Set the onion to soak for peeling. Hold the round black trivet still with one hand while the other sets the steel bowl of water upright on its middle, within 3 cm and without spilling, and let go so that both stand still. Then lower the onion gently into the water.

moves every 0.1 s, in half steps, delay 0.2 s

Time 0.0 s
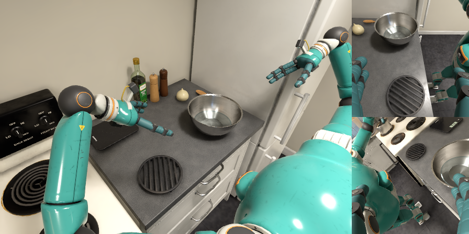C540 R604591415426556463482537591126t500425646i512574647m488574647e687619418 L490599368564560549561499421126t500575645i512426647m488426647e459613282

hold
R502492497e490504510 L501490498e502502507
R505474494503500502500e476502522 L504468495502500501500e508496519
R507456495e472488523 L507450495503500502500e517482521
R504452495502500501500e472476519 L505448497503500502500e524470518
R500460500e475474513 L501460498e527468514
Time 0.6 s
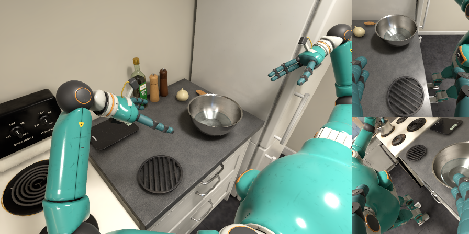C540 R605587414425555464482535592126t500425646i512574647m488574647e685620421 L490594367564559549561500421126t500575645i512426647m488426647e459612284

R493476505497500498500e472486513 L495484503497500498500e526482513
R489496511495500496500e466502517 L491508511495500496500e516500515
R490508510e476512514 L491516511e505510514
Re489508507
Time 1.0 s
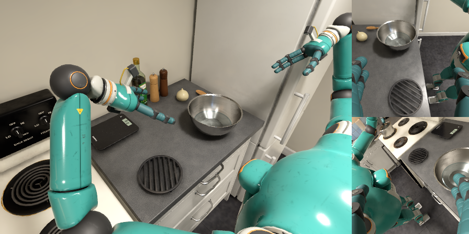C540 R605579414425555463482536591126t500425646i512574647m488574647e679615424 L491587367564559549561500421126t500575645i512426647m488426647e465606287

L502494497
hold
Rt500503500i500497500m500497500 Lt500497500i500504500m500504500
R498506506497506498500t500512500i500489500m500489500 L498508499500498500500t500488500i500512500m500512500
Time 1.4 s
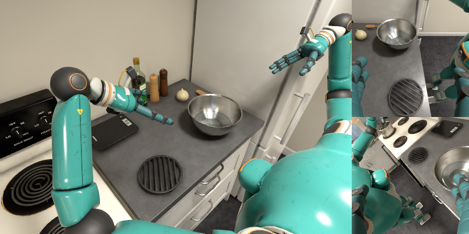C540 R604580415426556463482537591126t500425646i512574647m488574647e675616426 L490589368564559549561499421126t500575645i512426647m488426647e465608289

R495514509494512495500i500488500m500488500 L499516494500494500500t500488500i500512500m500512500
R494522511491518493500t500510499i500489499m500489499 L501524488503492500500t500490500i500511500m500511500
R493530515486524492500t500507499i500490499m500490499 L503532487506490499500t500493500i500511500m500511500
R490536520485528490500t500506500i500496500m500496500 L501544486506488499500t500494500i500511500m500511500
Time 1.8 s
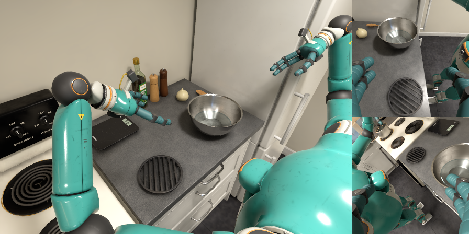C540 R604582417425556465489541591109t500436646i512562647m488562647e676617425 L490591367563559551563499423109t500564646i512438647m488438647e465609287

R488538521483528489500t500506500i500495500m500495500 L501548483507486501500t500494500i500511500m500511500
R490538520484530488500t500498501 L502552478507486501500t500494500i500511500m500511500
R490538520484530488500t500508502i500487501m500487501 L502556478507484501500t500493500i500510500m500510500
R490538520484530488500t500502500i500499500m500499500 L503558480507484501500t500492500i500504500m500504500
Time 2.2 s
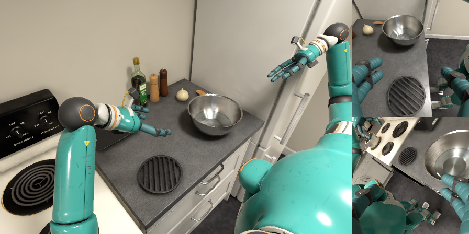C540 R601590421423559474510551585094t500443646i512555647m488555647e679621423 L490601364557557559570503429088t500556646i512450647m488450647e465617277

R487538520483530489500t500506500i500496500m500496500 L502558481507484501500t500491500i500504500m500504500
R487538520483530489500t500499499i500504500m500504500 L502560478508484499500t500491500
R490540520484530488500t500499499i500503500m500503500 L502560478508484499500t500496499i500507499m500507499
R491540518484530488500 L502558481506484499500t500502500i500501500m500501500
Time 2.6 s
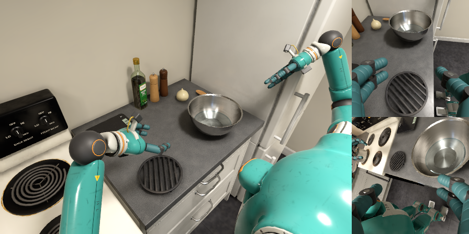C540 R598599426424563483533560573085t500447646i512549647m488549647e682624420 L490613360549553569579507438072t500547646i512458647m488458647e468627263

R488540519483530489500 L502558481506482499500t500497500i500502500m500502500
R488540519483530489500 L502560481507482501500t500498500i500498500m500498500
R491540518483530489500 L502560481507484501500
R491540518484530488500 L502560481508484499500
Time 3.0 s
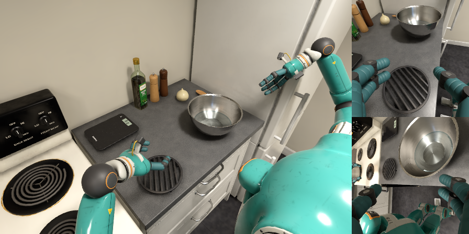C540 R596607430427568492553564555089t500446645i512552647m488552647e685624417 L490626356540549577586509450066t500544646i512461647m488461647e474636249

R489540517484530488500 L502560484508484499500
R489540517484530488500 L502560484507484501500
R489542517483530489500 L502560484507484501500
R490542515483530489500 L504556485507484501500
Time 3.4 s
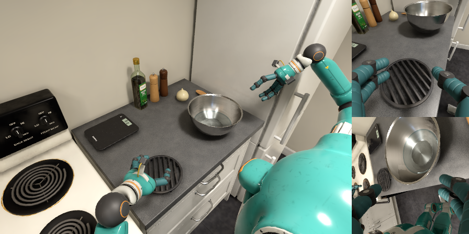C540 R594616434432574499569564534090t500446645i512552647m488552647e687622416 L490639352530544585591512461066t500542646i512459646m488459646e483646238

R492542514483530489500 L503552487506486499500
R492538514484528488500 L500544490504488501500
R493536512486526489500 L501536493504490501500
R495528509489520494500 L502526494503492500500
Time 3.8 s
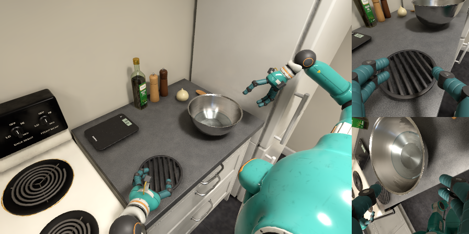C540 R592626438439579503579560509090t500446645i512552647m488552647e688619416 L490651349520540589595514472066t500542646i512459646m488459646e495654230

R498520506494514495500 L501520496501494498500
R499510504495506496500 L501510498
R499502502498502499500
hold
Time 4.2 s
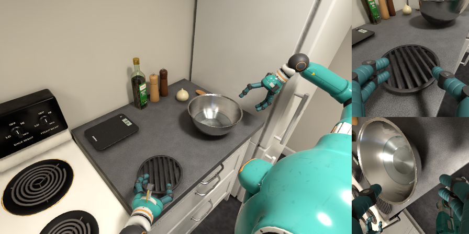C540 R591631440444583505583556494090t500446645i512552647m488552647e688616416 L491656348516538591596514478066t500542646i512459646m488459646e501658227

hold
hold
Re495514503
Re481538511
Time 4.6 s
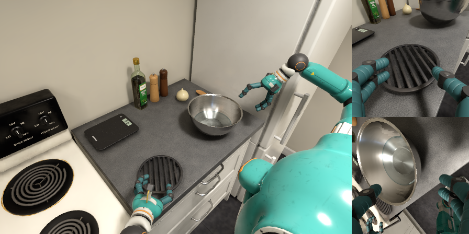C540 R591631440444583505583556493090t500446645i512552647m488552647e688615416 L491656348516538591596514478066t500542646i512459646m488459646e501658227

Re475552513 L500500500
Re469554514
Re470546512
hold
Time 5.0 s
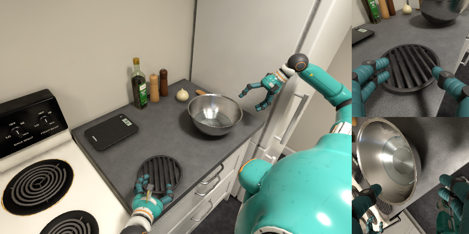C540 R591631440444583505582556493090t500446645i512552647m488552647e685622418 L491656348516538591596514478066t500542646i512459646m488459646e501658227

hold
hold
hold
Li500495500
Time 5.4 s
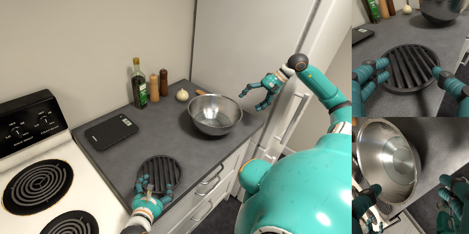C540 R591631440444583505583556493090t500446645i512552647m488552647e681628419 L491656348516538591596514478066t500542646i512459646m488459646e501658227

Li500483500
hold
Li500478497
Li500481496
Li500484496
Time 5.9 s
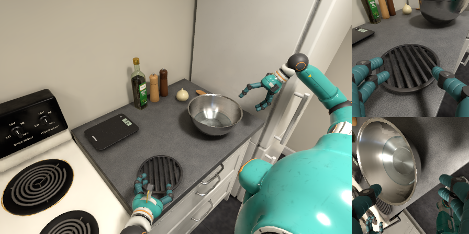C540 R591631440444583505583556493090t500446645i512552647m488552647e681628419 L491656348516538591596514478072t500542646i512447647m488459646e501658227

Li500488497
Li500491498
Li500493499
Li500493499
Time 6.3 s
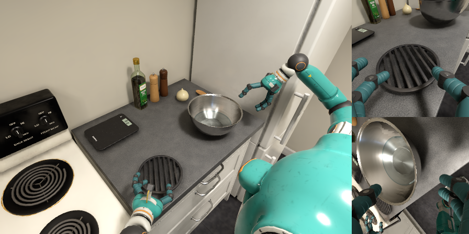C540 R591631440444583505583556493090t500446645i512552647m488552647e681628419 L491656348516538591596514478082t500542646i512427643m488459646e501658227

Li500493498
Li500492497
R497502500t500506500i500497500m500497500 L499502502i500492497
R493516505500496500500t500514500i500489500m500489500 L492514504i500493497
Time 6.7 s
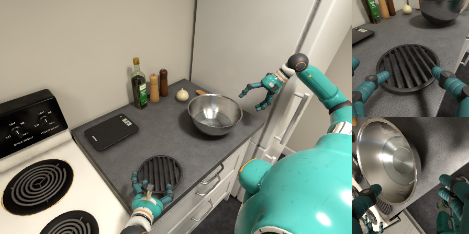C540 R591631440444583505583556493090t500446645i512552647m488552647e681628419 L491656348516538591596514478087t500542646i512416641m488459646e501658227

R487534510500492500500 L487526507502500501500i500494496
R480556510498492499500t500508500i500489500m500489500 L489538511
R474572507500494500500t500503500i500488500m500488500 L493542512501498498500i500497498
R469582504500496500500t500503500i500488500m500488500 L498534509
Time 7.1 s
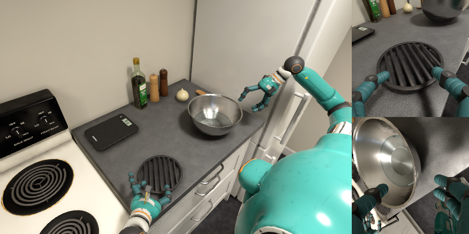C540 R589636441444583503583556496068t500458646i512543647m488543647e681629419 L489660349516537591596514478091t500542646i512408637m488459646e502659227

R469586501t500507500i500488500m500488500 L501524506
R472580501t500512500i500488500m500488500e487546487 L500518503
R476568499t500512500i500487500m500487500 L500516503
R483550499t500512500i500494500m500494500 L500510503
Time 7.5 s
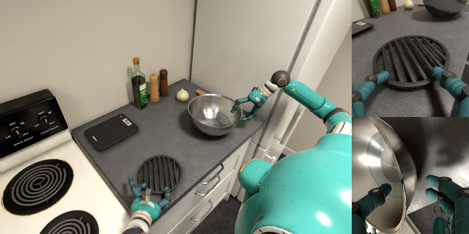C540 R582654442444583501583556498050t500463646i512530647m488530647e679637418 L488667351515537592597514479093t500542646i512405635m488459646e504663229

R487536500t500511500i500494500m500494500
Rt500508498i500492498m500492498
R497504500t500503500i500497500m500497500
Rt500507498i500494498m500494498
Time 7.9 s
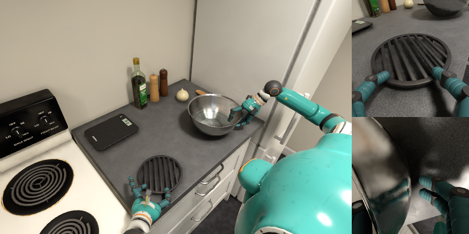C540 R579664442444583501583556498026t500478646i512520647m488520647e676644416 L488668352515537592597513479093t500542646i512405635m488459646e505663229

Rt500501501i500502501m500502501
Rt500502500i500497500m500497500
Rt500503501i500497501m500497501
Ri500495500m500495500
Rt500504500i500495500m500495500
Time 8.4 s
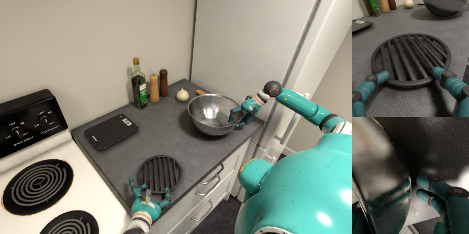C540 R579664442444583501583556498017t500482645i512516647m488516647e676644416 L488668352515537592597513479093t500542646i512405635m488459646e505663229

Rt500505500i500495500m500495500
Rt500505500i500495500m500495500
Rt500499500i500495500m500495500
Rt500499500i500497500m500497500
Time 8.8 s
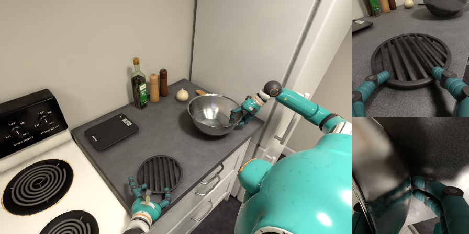C540 R579664442444583501583556498005t500488645i512510647m488510647e676644416 L488668352515537592597513479093t500542646i512405635m488459646e505663229

R502500501t500508496i500494497m500494497
Rt500521489i500486492m500486492
Rt500530482i500478487m500478487
hold
Rm500478488
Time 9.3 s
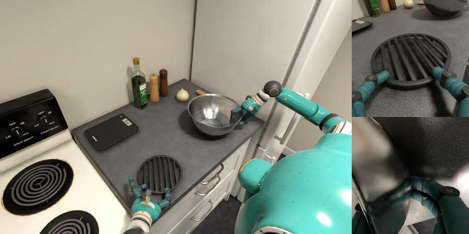C540 R579664442445583501583555498000t500491644i512506646m488506646e676644416 L488668352515537592597513479093t500542646i512405635m488459646e505663229

R500500500500500503500t500526484m500478487 L500502500
R500498500501500506500 L500506500
R500494500501500508500 L500510500
R502486501499500512500 L500512500
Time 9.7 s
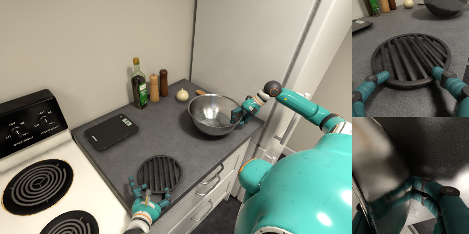C540 R579664442444583501583556498000t500492643i512506646m488506646e676644416 L488668352515537592597513479093t500542645i512405635m488459646e505663229

R502476501500500513500i500477487
R499464502501500511500t500523485i500476486m500475486
R497452500501500511500t500521486i500473485m500473485
R498446499501500511500
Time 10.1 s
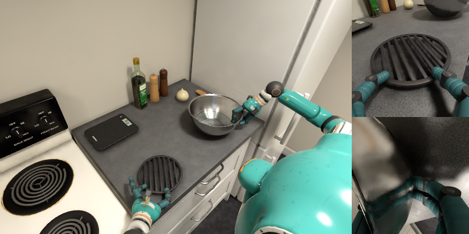C540 R579663442440580501580560498000t500495643i512509646m488508646e678645414 L488668352516536592597513479092t500542645i512405635m488459646e505664229

R500452500
R499464502501500508500
R500478500
R500486500
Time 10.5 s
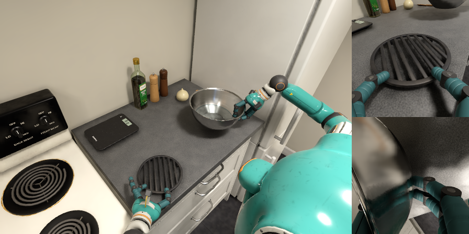C540 R579653442438579502579562498000t500495643i512509646m488508646e678641417 L488668352516536592597512479092t500542645i512405635m488459646e505664229

hold
hold
hold
R498494499501500508500t500520487i500472484m500473484
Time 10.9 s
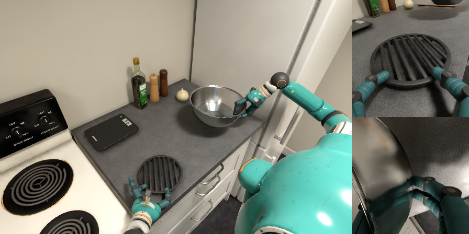C540 R579651442438579502579562498000t500495643i512509647m488508646e677640417 L488668352516536592597512479092t500542645i512405635m488459646e505664229

R497494498
R487494490500498510500
R474496477501494508500
R460494464501492508500
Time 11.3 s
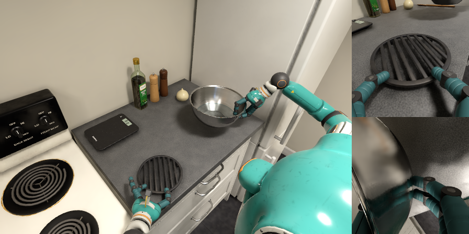C540 R579651442438578502578562498000t500495643i512509646m488508646e677640417 L488668352516536592597512479092t500542645i512405635m488459646e505664229

R449494455502490507500e461510518
R439494448501486506500e447512522
R436496442499484507500e440512522
R433492440501486508500e436510521
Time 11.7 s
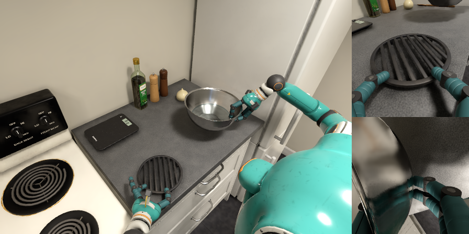C540 R571651435437578499578563502000t500495643i512509646m488508646e672641420 L488668352516536592597512479092t500542645i512405635m488459646e505664229

R433496440501486508500e430512519
R433494440501484508500e424512516
R433494440499482507500t500520488i500472483m500473484e422512512
R433494440498482509500e420510508
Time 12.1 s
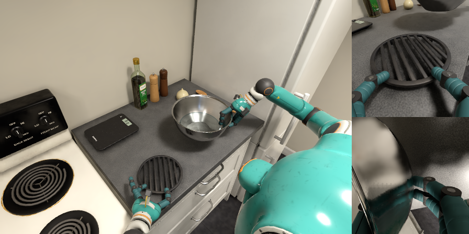C540 R557651422438578492578562511000t500495643i512509646m488508646e658643426 L488668352516536592597512479092t500542645i512405635m488459646e505664229

R433494440500482510500e419510503
R433494440498482509500e417510499
R433492440498482509500e417504496
R433494440498482509500e421502491
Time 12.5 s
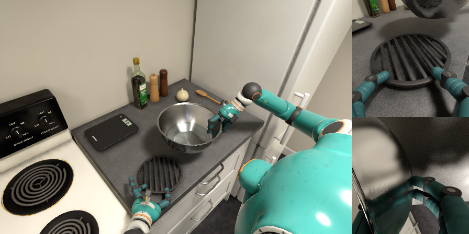C540 R544651410440578485576562520000t500495643i512509646m488508646e640645429 L488668352516536592597512479092t500542645i512405635m488459646e505664229

R433496440499484507500e419504487
R436496442498484509500e422502482
R441498446498484509500e431504481
R450504456498490509500e446506481
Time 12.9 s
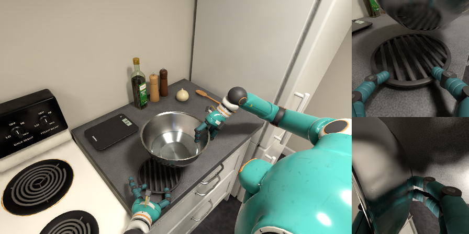C540 R528651395443579477572562531000t500495643i512509646m488508646e621645428 L488668352516536592597512479092t500542645i512405635m488459646e505664229

R463514466497496508500t500519489m500472484e466512481
R482520481e490516484
R495518496e506516489
R503514502498500506500e511512493
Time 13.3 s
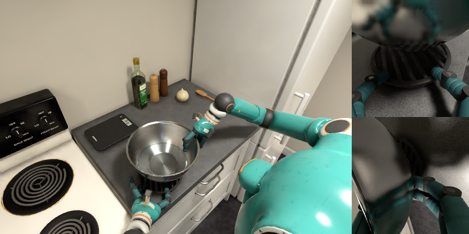C540 R517653384445579472569562537000t500495643i512508646m488508646e609646425 L488668352516536592597512479092t500542645i512405635m488459646e505664229

R502510501e507508495
R500508500499500504500e502504494
R502508501498500503500e501504496
Re500502497
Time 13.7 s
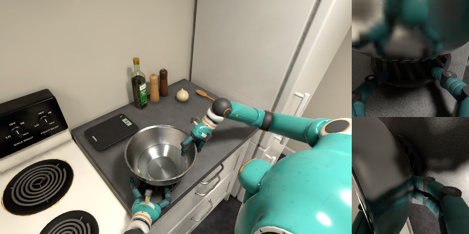C540 R516658383445579473570561537000t500495643i512508646m488508646e609648424 L488668352516536592597512479092t500542645i512405635m488459646e505664229

R502498501496500505500
hold
hold
R500500500498500499500t500515492i500478488m500479488
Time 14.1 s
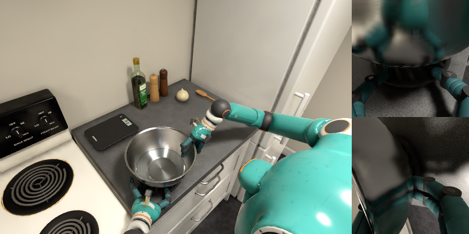C540 R516659384447580473571560538000t500495643i512508646m488508646e609648424 L488668352516536592597512479092t500542645i512405635m488459646e505664229

R498498499t500505498i500492497m500492497
Rt500499500i500501500m500501500
Rt500498500i500502500m500502500
Rt500497500i500503500m500503500
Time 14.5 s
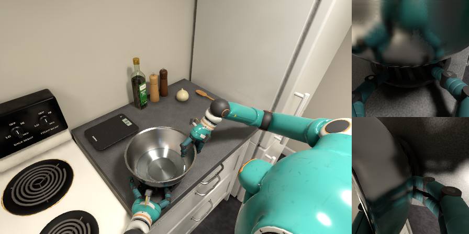C540 R516659383448581473572558538000t500494644i512508646m488508646e608647424 L488668352516536592597512479092t500542645i512405635m488459646e505664229

Rt500496500i500503499m500503499
Rt500486501i500512499m500512499
Rt500478501i500520499m500520499
Rt500472501i500525500m500525500
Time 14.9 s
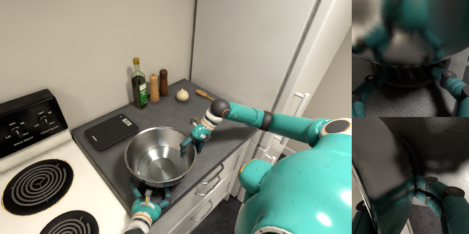C540 R516659383447580472571560537005t500491644i512513647m488512647e608648424 L488668352516536592597512479092t500542645i512405635m488459646e505664229

Rt500471501i500527501m500527501
R500498503t500471500i500527500m500527500
R505484504t500474500i500526500m500526500 L498508499
R508466506 L498504499
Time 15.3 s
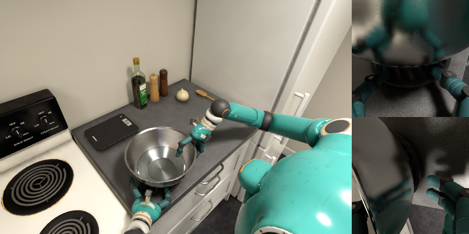C540 R516659383447580472571560537058t500462646i512537647m488537647e608648424 L488668352516536592597512479092t500542645i512405635m488459646e505664229

R514446508t500491500 L498498493499500502500
R518430509t500496500 L497492485502500501500
R521414512t500499500 L495486471
R525406517 L492482458
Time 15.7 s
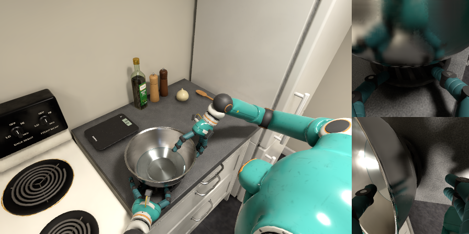C540 R518652385447580472571560537108t500437646i512562647m488562647e608644426 L488668351516537592597512479092t500542645i512405635m488459646e505663229

R526408535e499448517 L488472445500500500500e521478460
R522422556503500500500 L486458436
R512450578510500497500 L487446432
R505478595519500495500 L487440432
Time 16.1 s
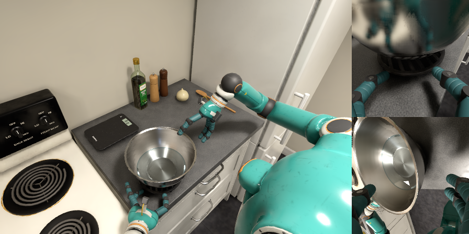C540 R523633389447580473571560537109t500436646i512563647m488563647e607633430 L487664342515536592597513479093t500542646i512405635m488459646e508660222

R501498602524500496500 L488438437
R497506604526502495500 L488444445
R497512604525502494500 L492458458
R497510604526502495500 L494472472
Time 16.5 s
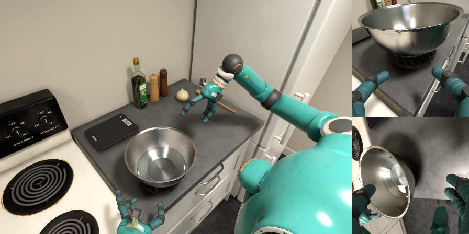C540 R525626408449584482572554544110t500436646i512563647m488563647e611624434 L484651328515536592597513479093t500542646i512405635m488459646e512652212

R497512604526502495500 L495486486
R497510604526502495500
R496510603525500494500 L500500500
R496512603525500494500
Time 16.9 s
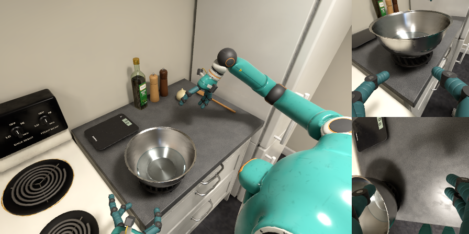C540 R524628431452588499574542552110t500436646i512563647m488563647e614619436 L483645321515536592597513479093t500542646i512405635m488459646e514649209

R497516602526502495500e497494500
R498520603525502497500
R496528599525502497500
R496534599526502495500
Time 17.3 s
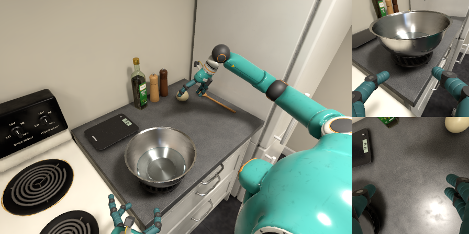C540 R523631455455588516576528558110t500436646i512563647m488563647e614616436 L483645321515536592597513479093t500542646i512405635m488459646e514650209

R497544594526500495500
R495550590526500495500
R496552583524502496500
R496550573522502497500
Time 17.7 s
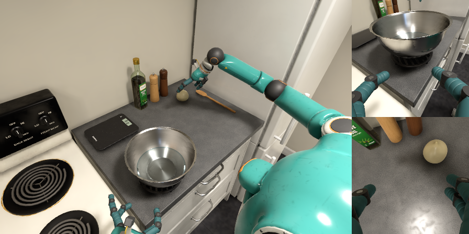C540 R522638476458585532577514562110t500436646i512563647m488563647e613616436 L483645321515536592597513479093t500542646i512405635m488459646e514650209

R498542554517500498500
R499530537511500499500
R498514519507500501500
hold
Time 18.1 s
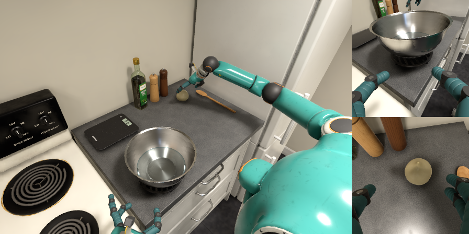C540 R522648493461580545578502563110t500436646i512563647m488563647e610618435 L483645321515536592597513479093t500542646i512405635m488459646e514650209

R500502500
hold
R500502500t500504500i500497500m500497500
R502514507500502500500t500512500i500489500m500489500
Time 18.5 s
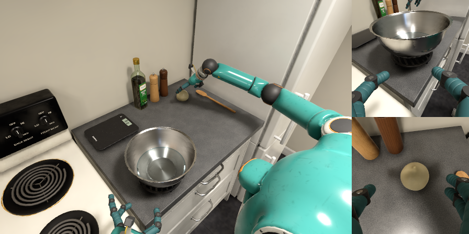C540 R522650495461579548578500563110t500436646i512563647m488563647e610619435 L483645321515536592597513479093t500542646i512405635m488459646e514650209

R502530514501504498500t500512500i500489500m500489500
R497548523t500503500i500499500m500499500
R487558530500502500500t500509501i500493501m500493501
R481562531t500497500i500496500m500496500
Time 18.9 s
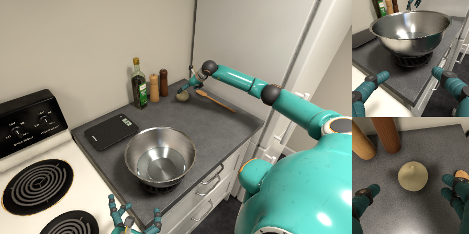C540 R522653497462579549579500562092t500445646i512555647m488554647e610620434 L483645321515536592597513479093t500542646i512405635m488459646e514650209

R481556528t500499499i500497499m500496499
R483542522t500500499i500499499m500499499
R488530516t500513500i500491500m500492500
R494514508t500501500i500499500m500501500
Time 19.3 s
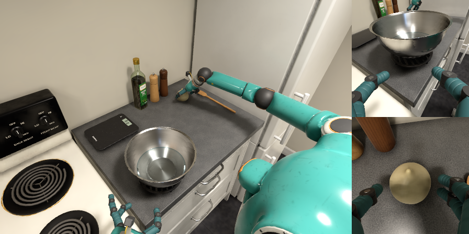C540 R519665503463579549579500561086t500446646i512550647m488550647e601623431 L483645321515536592597513479093t500542646i512405635m488459646e514650209

Rt500499500i500501500m500501500
Rm500504500
hold
Rt500503500i500497500m500497500
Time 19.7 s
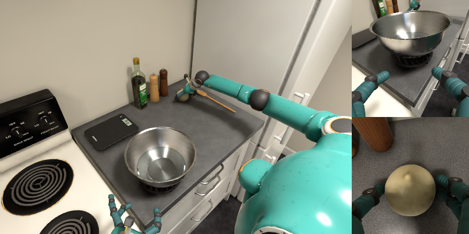C540 R517669505463579549579500561080t500451646i512548647m488548647e596623429 L483645321515536592597513479093t500542646i512405635m488459646e514650209

Rt500507500i500495500m500495500
Rt500506500
Ri500495500m500495500
Ri500495500m500495500
Ri500495500m500495500
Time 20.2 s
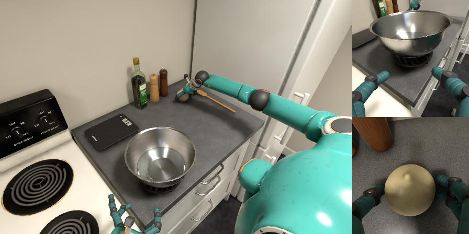C540 R517669505463579549579500561074t500454646i512545647m488546647e596623429 L483645321515536592597513479093t500542646i512405635m488459646e514650209

Rt500502500i500495500m500495500
Rt500504500i500495500m500495500
Rt500501500i500499500m500499500
Rt500505500i500497500m500497500
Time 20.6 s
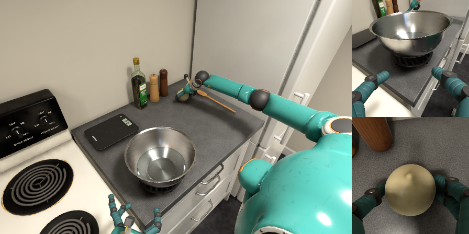C540 R517669505463579549579500561069t500455646i512541647m488541647e596623429 L483645321515536592597513479093t500542646i512405635m488459646e514650209

Rt500510499i500494499m500494499
Rt500512499i500492499m500492499
R500498500
R500480500500496500500t500512499i500490499m500490499
R498458499498492499500
R495432486498486499500
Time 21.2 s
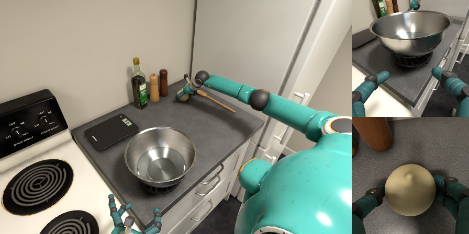C540 R517669505463579549579500561066t500457646i512540647m488540647e596623429 L483645321515536592597513479093t500542646i512405635m488459646e514650209

R495418468500480497500
R492420445500478497500e535486517
R486432423498478499500
R485450409497478498500
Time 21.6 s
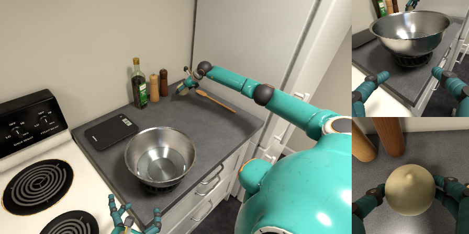C540 R516654500458580544571499570065t500457646i512539647m488540647e600618431 L483645321516536592597513479093t500542646i512405635m488459646e514650209

R481458401498476496500
R480466398498476496500
R480468398497478498500
R480468398497478498500
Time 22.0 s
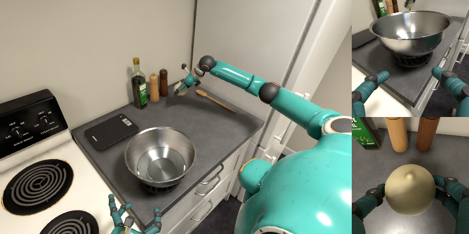C540 R513644480453581536558498581065t500457646i512539647m488540647e607617434 L483645321516536592597513479093t500542646i512405635m488459646e514650209

R480466398498476499500
R480466398498476499500
R480466398498476496500e479494494
R479466397498476496500
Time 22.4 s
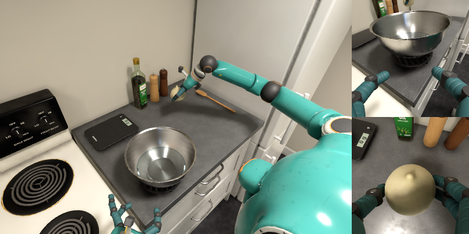C540 R509637458449582527544498590065t500457646i512539647m488540647e608616434 L483645321516536592597513479093t500542646i512405635m488459646e514650210

R479466397497478498500
R481468404497478498500
R484470414500480497500
R489478433500484497500
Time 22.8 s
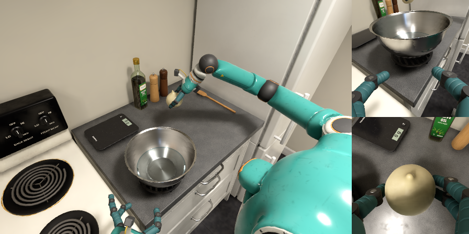C540 R504630436447583517528498596065t500457646i512539647m488540647e603614433 L483645321516536592597513479093t500542646i512405635m488459646e514650209

R491484453498490499500
R496492476498494499500
R498496493
hold
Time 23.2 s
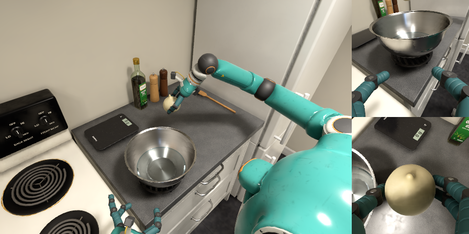C540 R502626423447584511518498598065t500457646i512539647m488540647e598611431 L483645321515536592597513479093t500542646i512405635m488459646e514650209

R500500500
R500498497
R498498483500496500500
R494498465500490500500
R488496440498482499500
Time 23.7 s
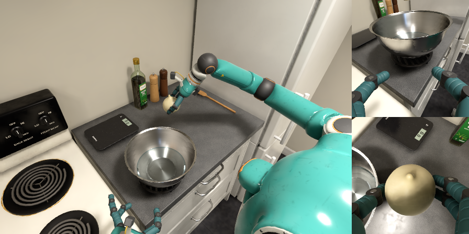C540 R502625422447584511517498599065t500457646i512539647m488540647e597611431 L483645321515536592597513479093t500542646i512405635m488459646e514650209

R485494422498478499500
R482494410500474497500
R482494402498472496500e456500476
R481496401498472496500e452502470
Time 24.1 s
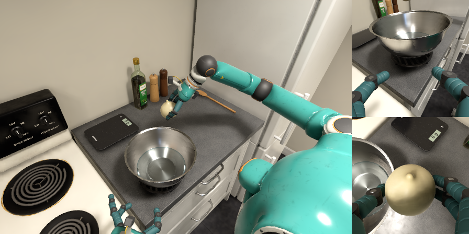C540 R500625410447585504506498600065t500457646i512539647m488540647e593611429 L483645321515536592597513479093t500542646i512405635m488459646e514650209

R481500401498472496500
R483516408500474497500
R484540416498478499500
R490566439498486499500
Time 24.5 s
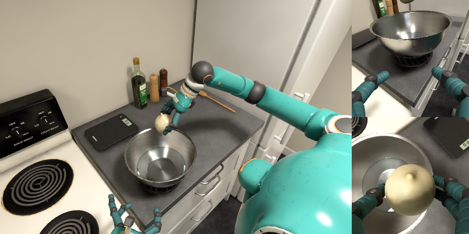C540 R496624389450586493485499599065t500457646i512539647m488540647e584610423 L483645321515536592597513479093t500542646i512405635m488459646e514650209

R495584461
R498592480
R499588494
R501574498e514550498
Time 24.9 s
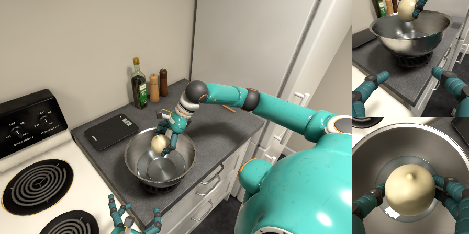C540 R494638375452587487474500597065t500457646i512539647m488540647e580617419 L483645321515536592597513479093t500542646i512405635m488459646e514650209

R502556501
R502542501
R502530501
R500528500
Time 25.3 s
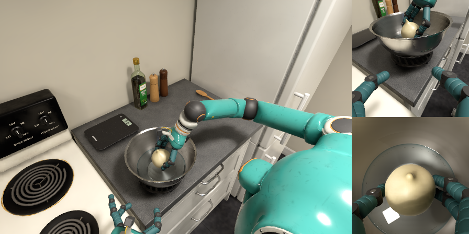C540 R494654374452587487474500597065t500457646i512539647m488540647e582628418 L483645321515536592597513479093t500542646i512405635m488459646e514650209

R500530500
R500528500
R500526500
R501516498
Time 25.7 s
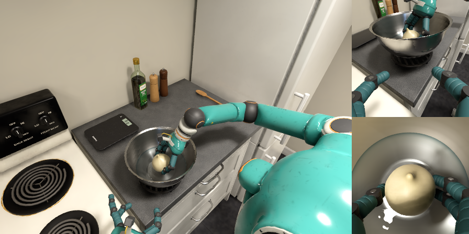C540 R494661374452587487474500597065t500457646i512539647m488540647e584631418 L483645321515536592597513479093t500542646i512405635m488459646e514650209

hold
hold
hold
Rt500511499i500492499m500492499
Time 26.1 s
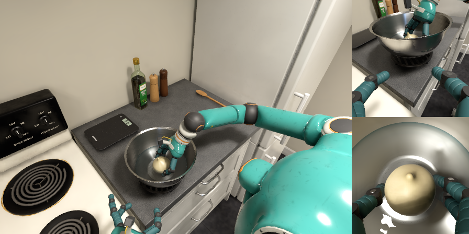C540 R494664374452587487474500597065t500457646i512539647m488540647e584633418 L483645321515536592597513479093t500542646i512405635m488459646e514650209

Rt500504500i500499500m500499500
R499500502t500495500i500507500m500507500
Rt500491500i500511500m500510500
Rt500491500i500511500m500510500
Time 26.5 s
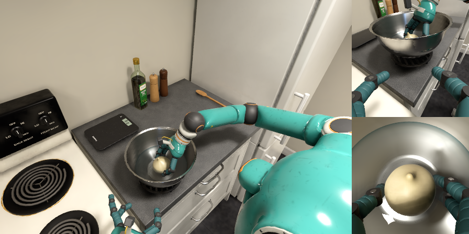C540 R494664374452587487474500597066t500457646i512540646m488540647e584633418 L483645321515536592597513479093t500542646i512405635m488459646e514650209

R500496500i500506500m500506500
R503480500t500498500
R504460501
R506436502
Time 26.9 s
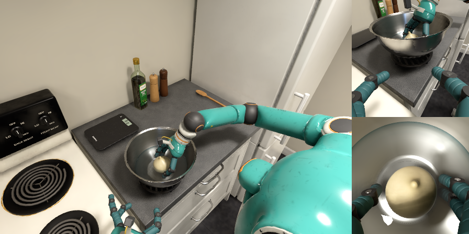C540 R494664374452587487474500597085t500448646i512551647m488550647e584633418 L483645321515536592597513479093t500542646i512405635m488459646e514650209

R510416503
R515402504e493452509
R521398506e494450508
R527398508
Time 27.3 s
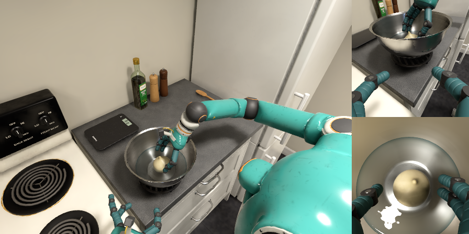C540 R495654374452587487474500597086t500448646i512551647m488551647e583626420 L483645321515536592597513479093t500542646i512405635m488459646e514650209

R533400516
R549412528
R562424538
R566436542
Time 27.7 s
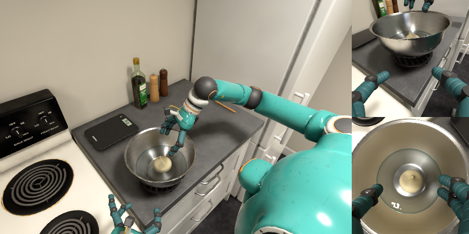C540 R501629377452587487474500597086t500448646i512551647m488551647e583614422 L483645321516536592597513479093t500542646i512405635m488459646e514650209

R562450541
R548464533
R533476523
R517486511
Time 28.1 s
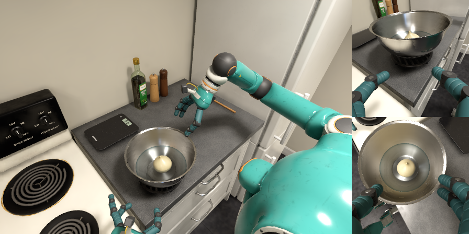C540 R515615385452587487474500597086t500448646i512551647m488551647e593607429 L483645321516536592597513479093t500542646i512405635m488459646e514650209

R505496504
hold
hold
hold
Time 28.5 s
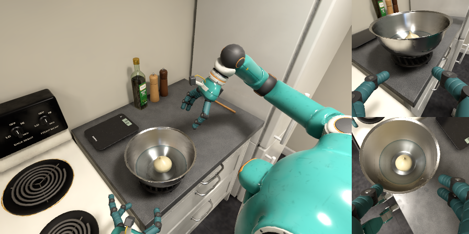C540 R519611388452587487474500597086t500448646i512551647m488551647e596606431 L483645321515536592597513479093t500542646i512405635m488459646e514650209

hold
hold
hold
hold
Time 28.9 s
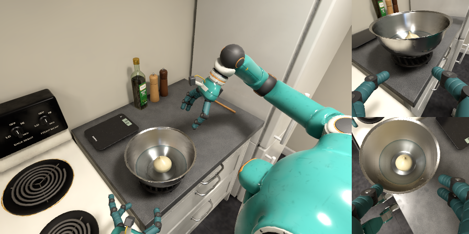C540 R519612388452587487474500597086t500448646i512551647m488551647e596606431 L483645321515536592597513479093t500542646i512405635m488459646e514650209

hold
hold
hold
hold
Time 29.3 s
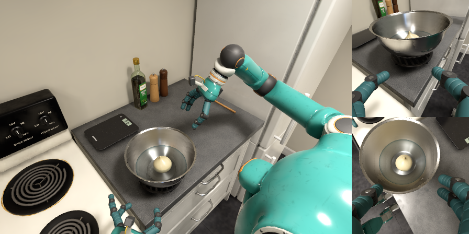C540 R519612388452587487474500597086t500448646i512551647m488551647e596606431 L483645321515536592597513479093t500542646i512405635m488459646e514650209

hold
hold
hold
hold
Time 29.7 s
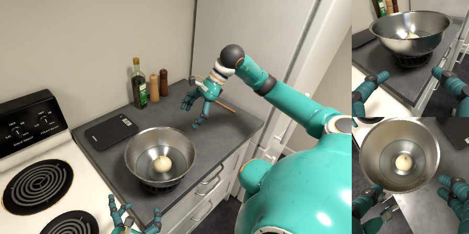C540 R519612388452587487474500597086t500448646i512551647m488551647e596606431 L483645321515536592597513479093t500542646i512405635m488459646e514650209

hold
hold
hold
hold
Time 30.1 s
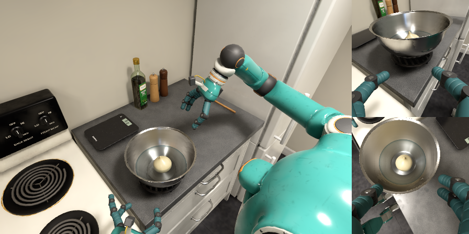C540 R519612388452587487474500597086t500448646i512551647m488551647e596606431 L483645321515536592597513479093t500542646i512405635m488459646e514650209

hold
hold
hold
hold
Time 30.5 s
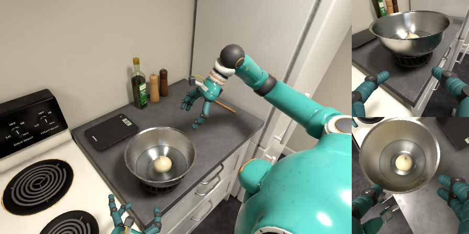C540 R519612388452587487474500597086t500448646i512551647m488551647e596606431 L483645321515536592597513479093t500542646i512405635m488459646e514650209

done
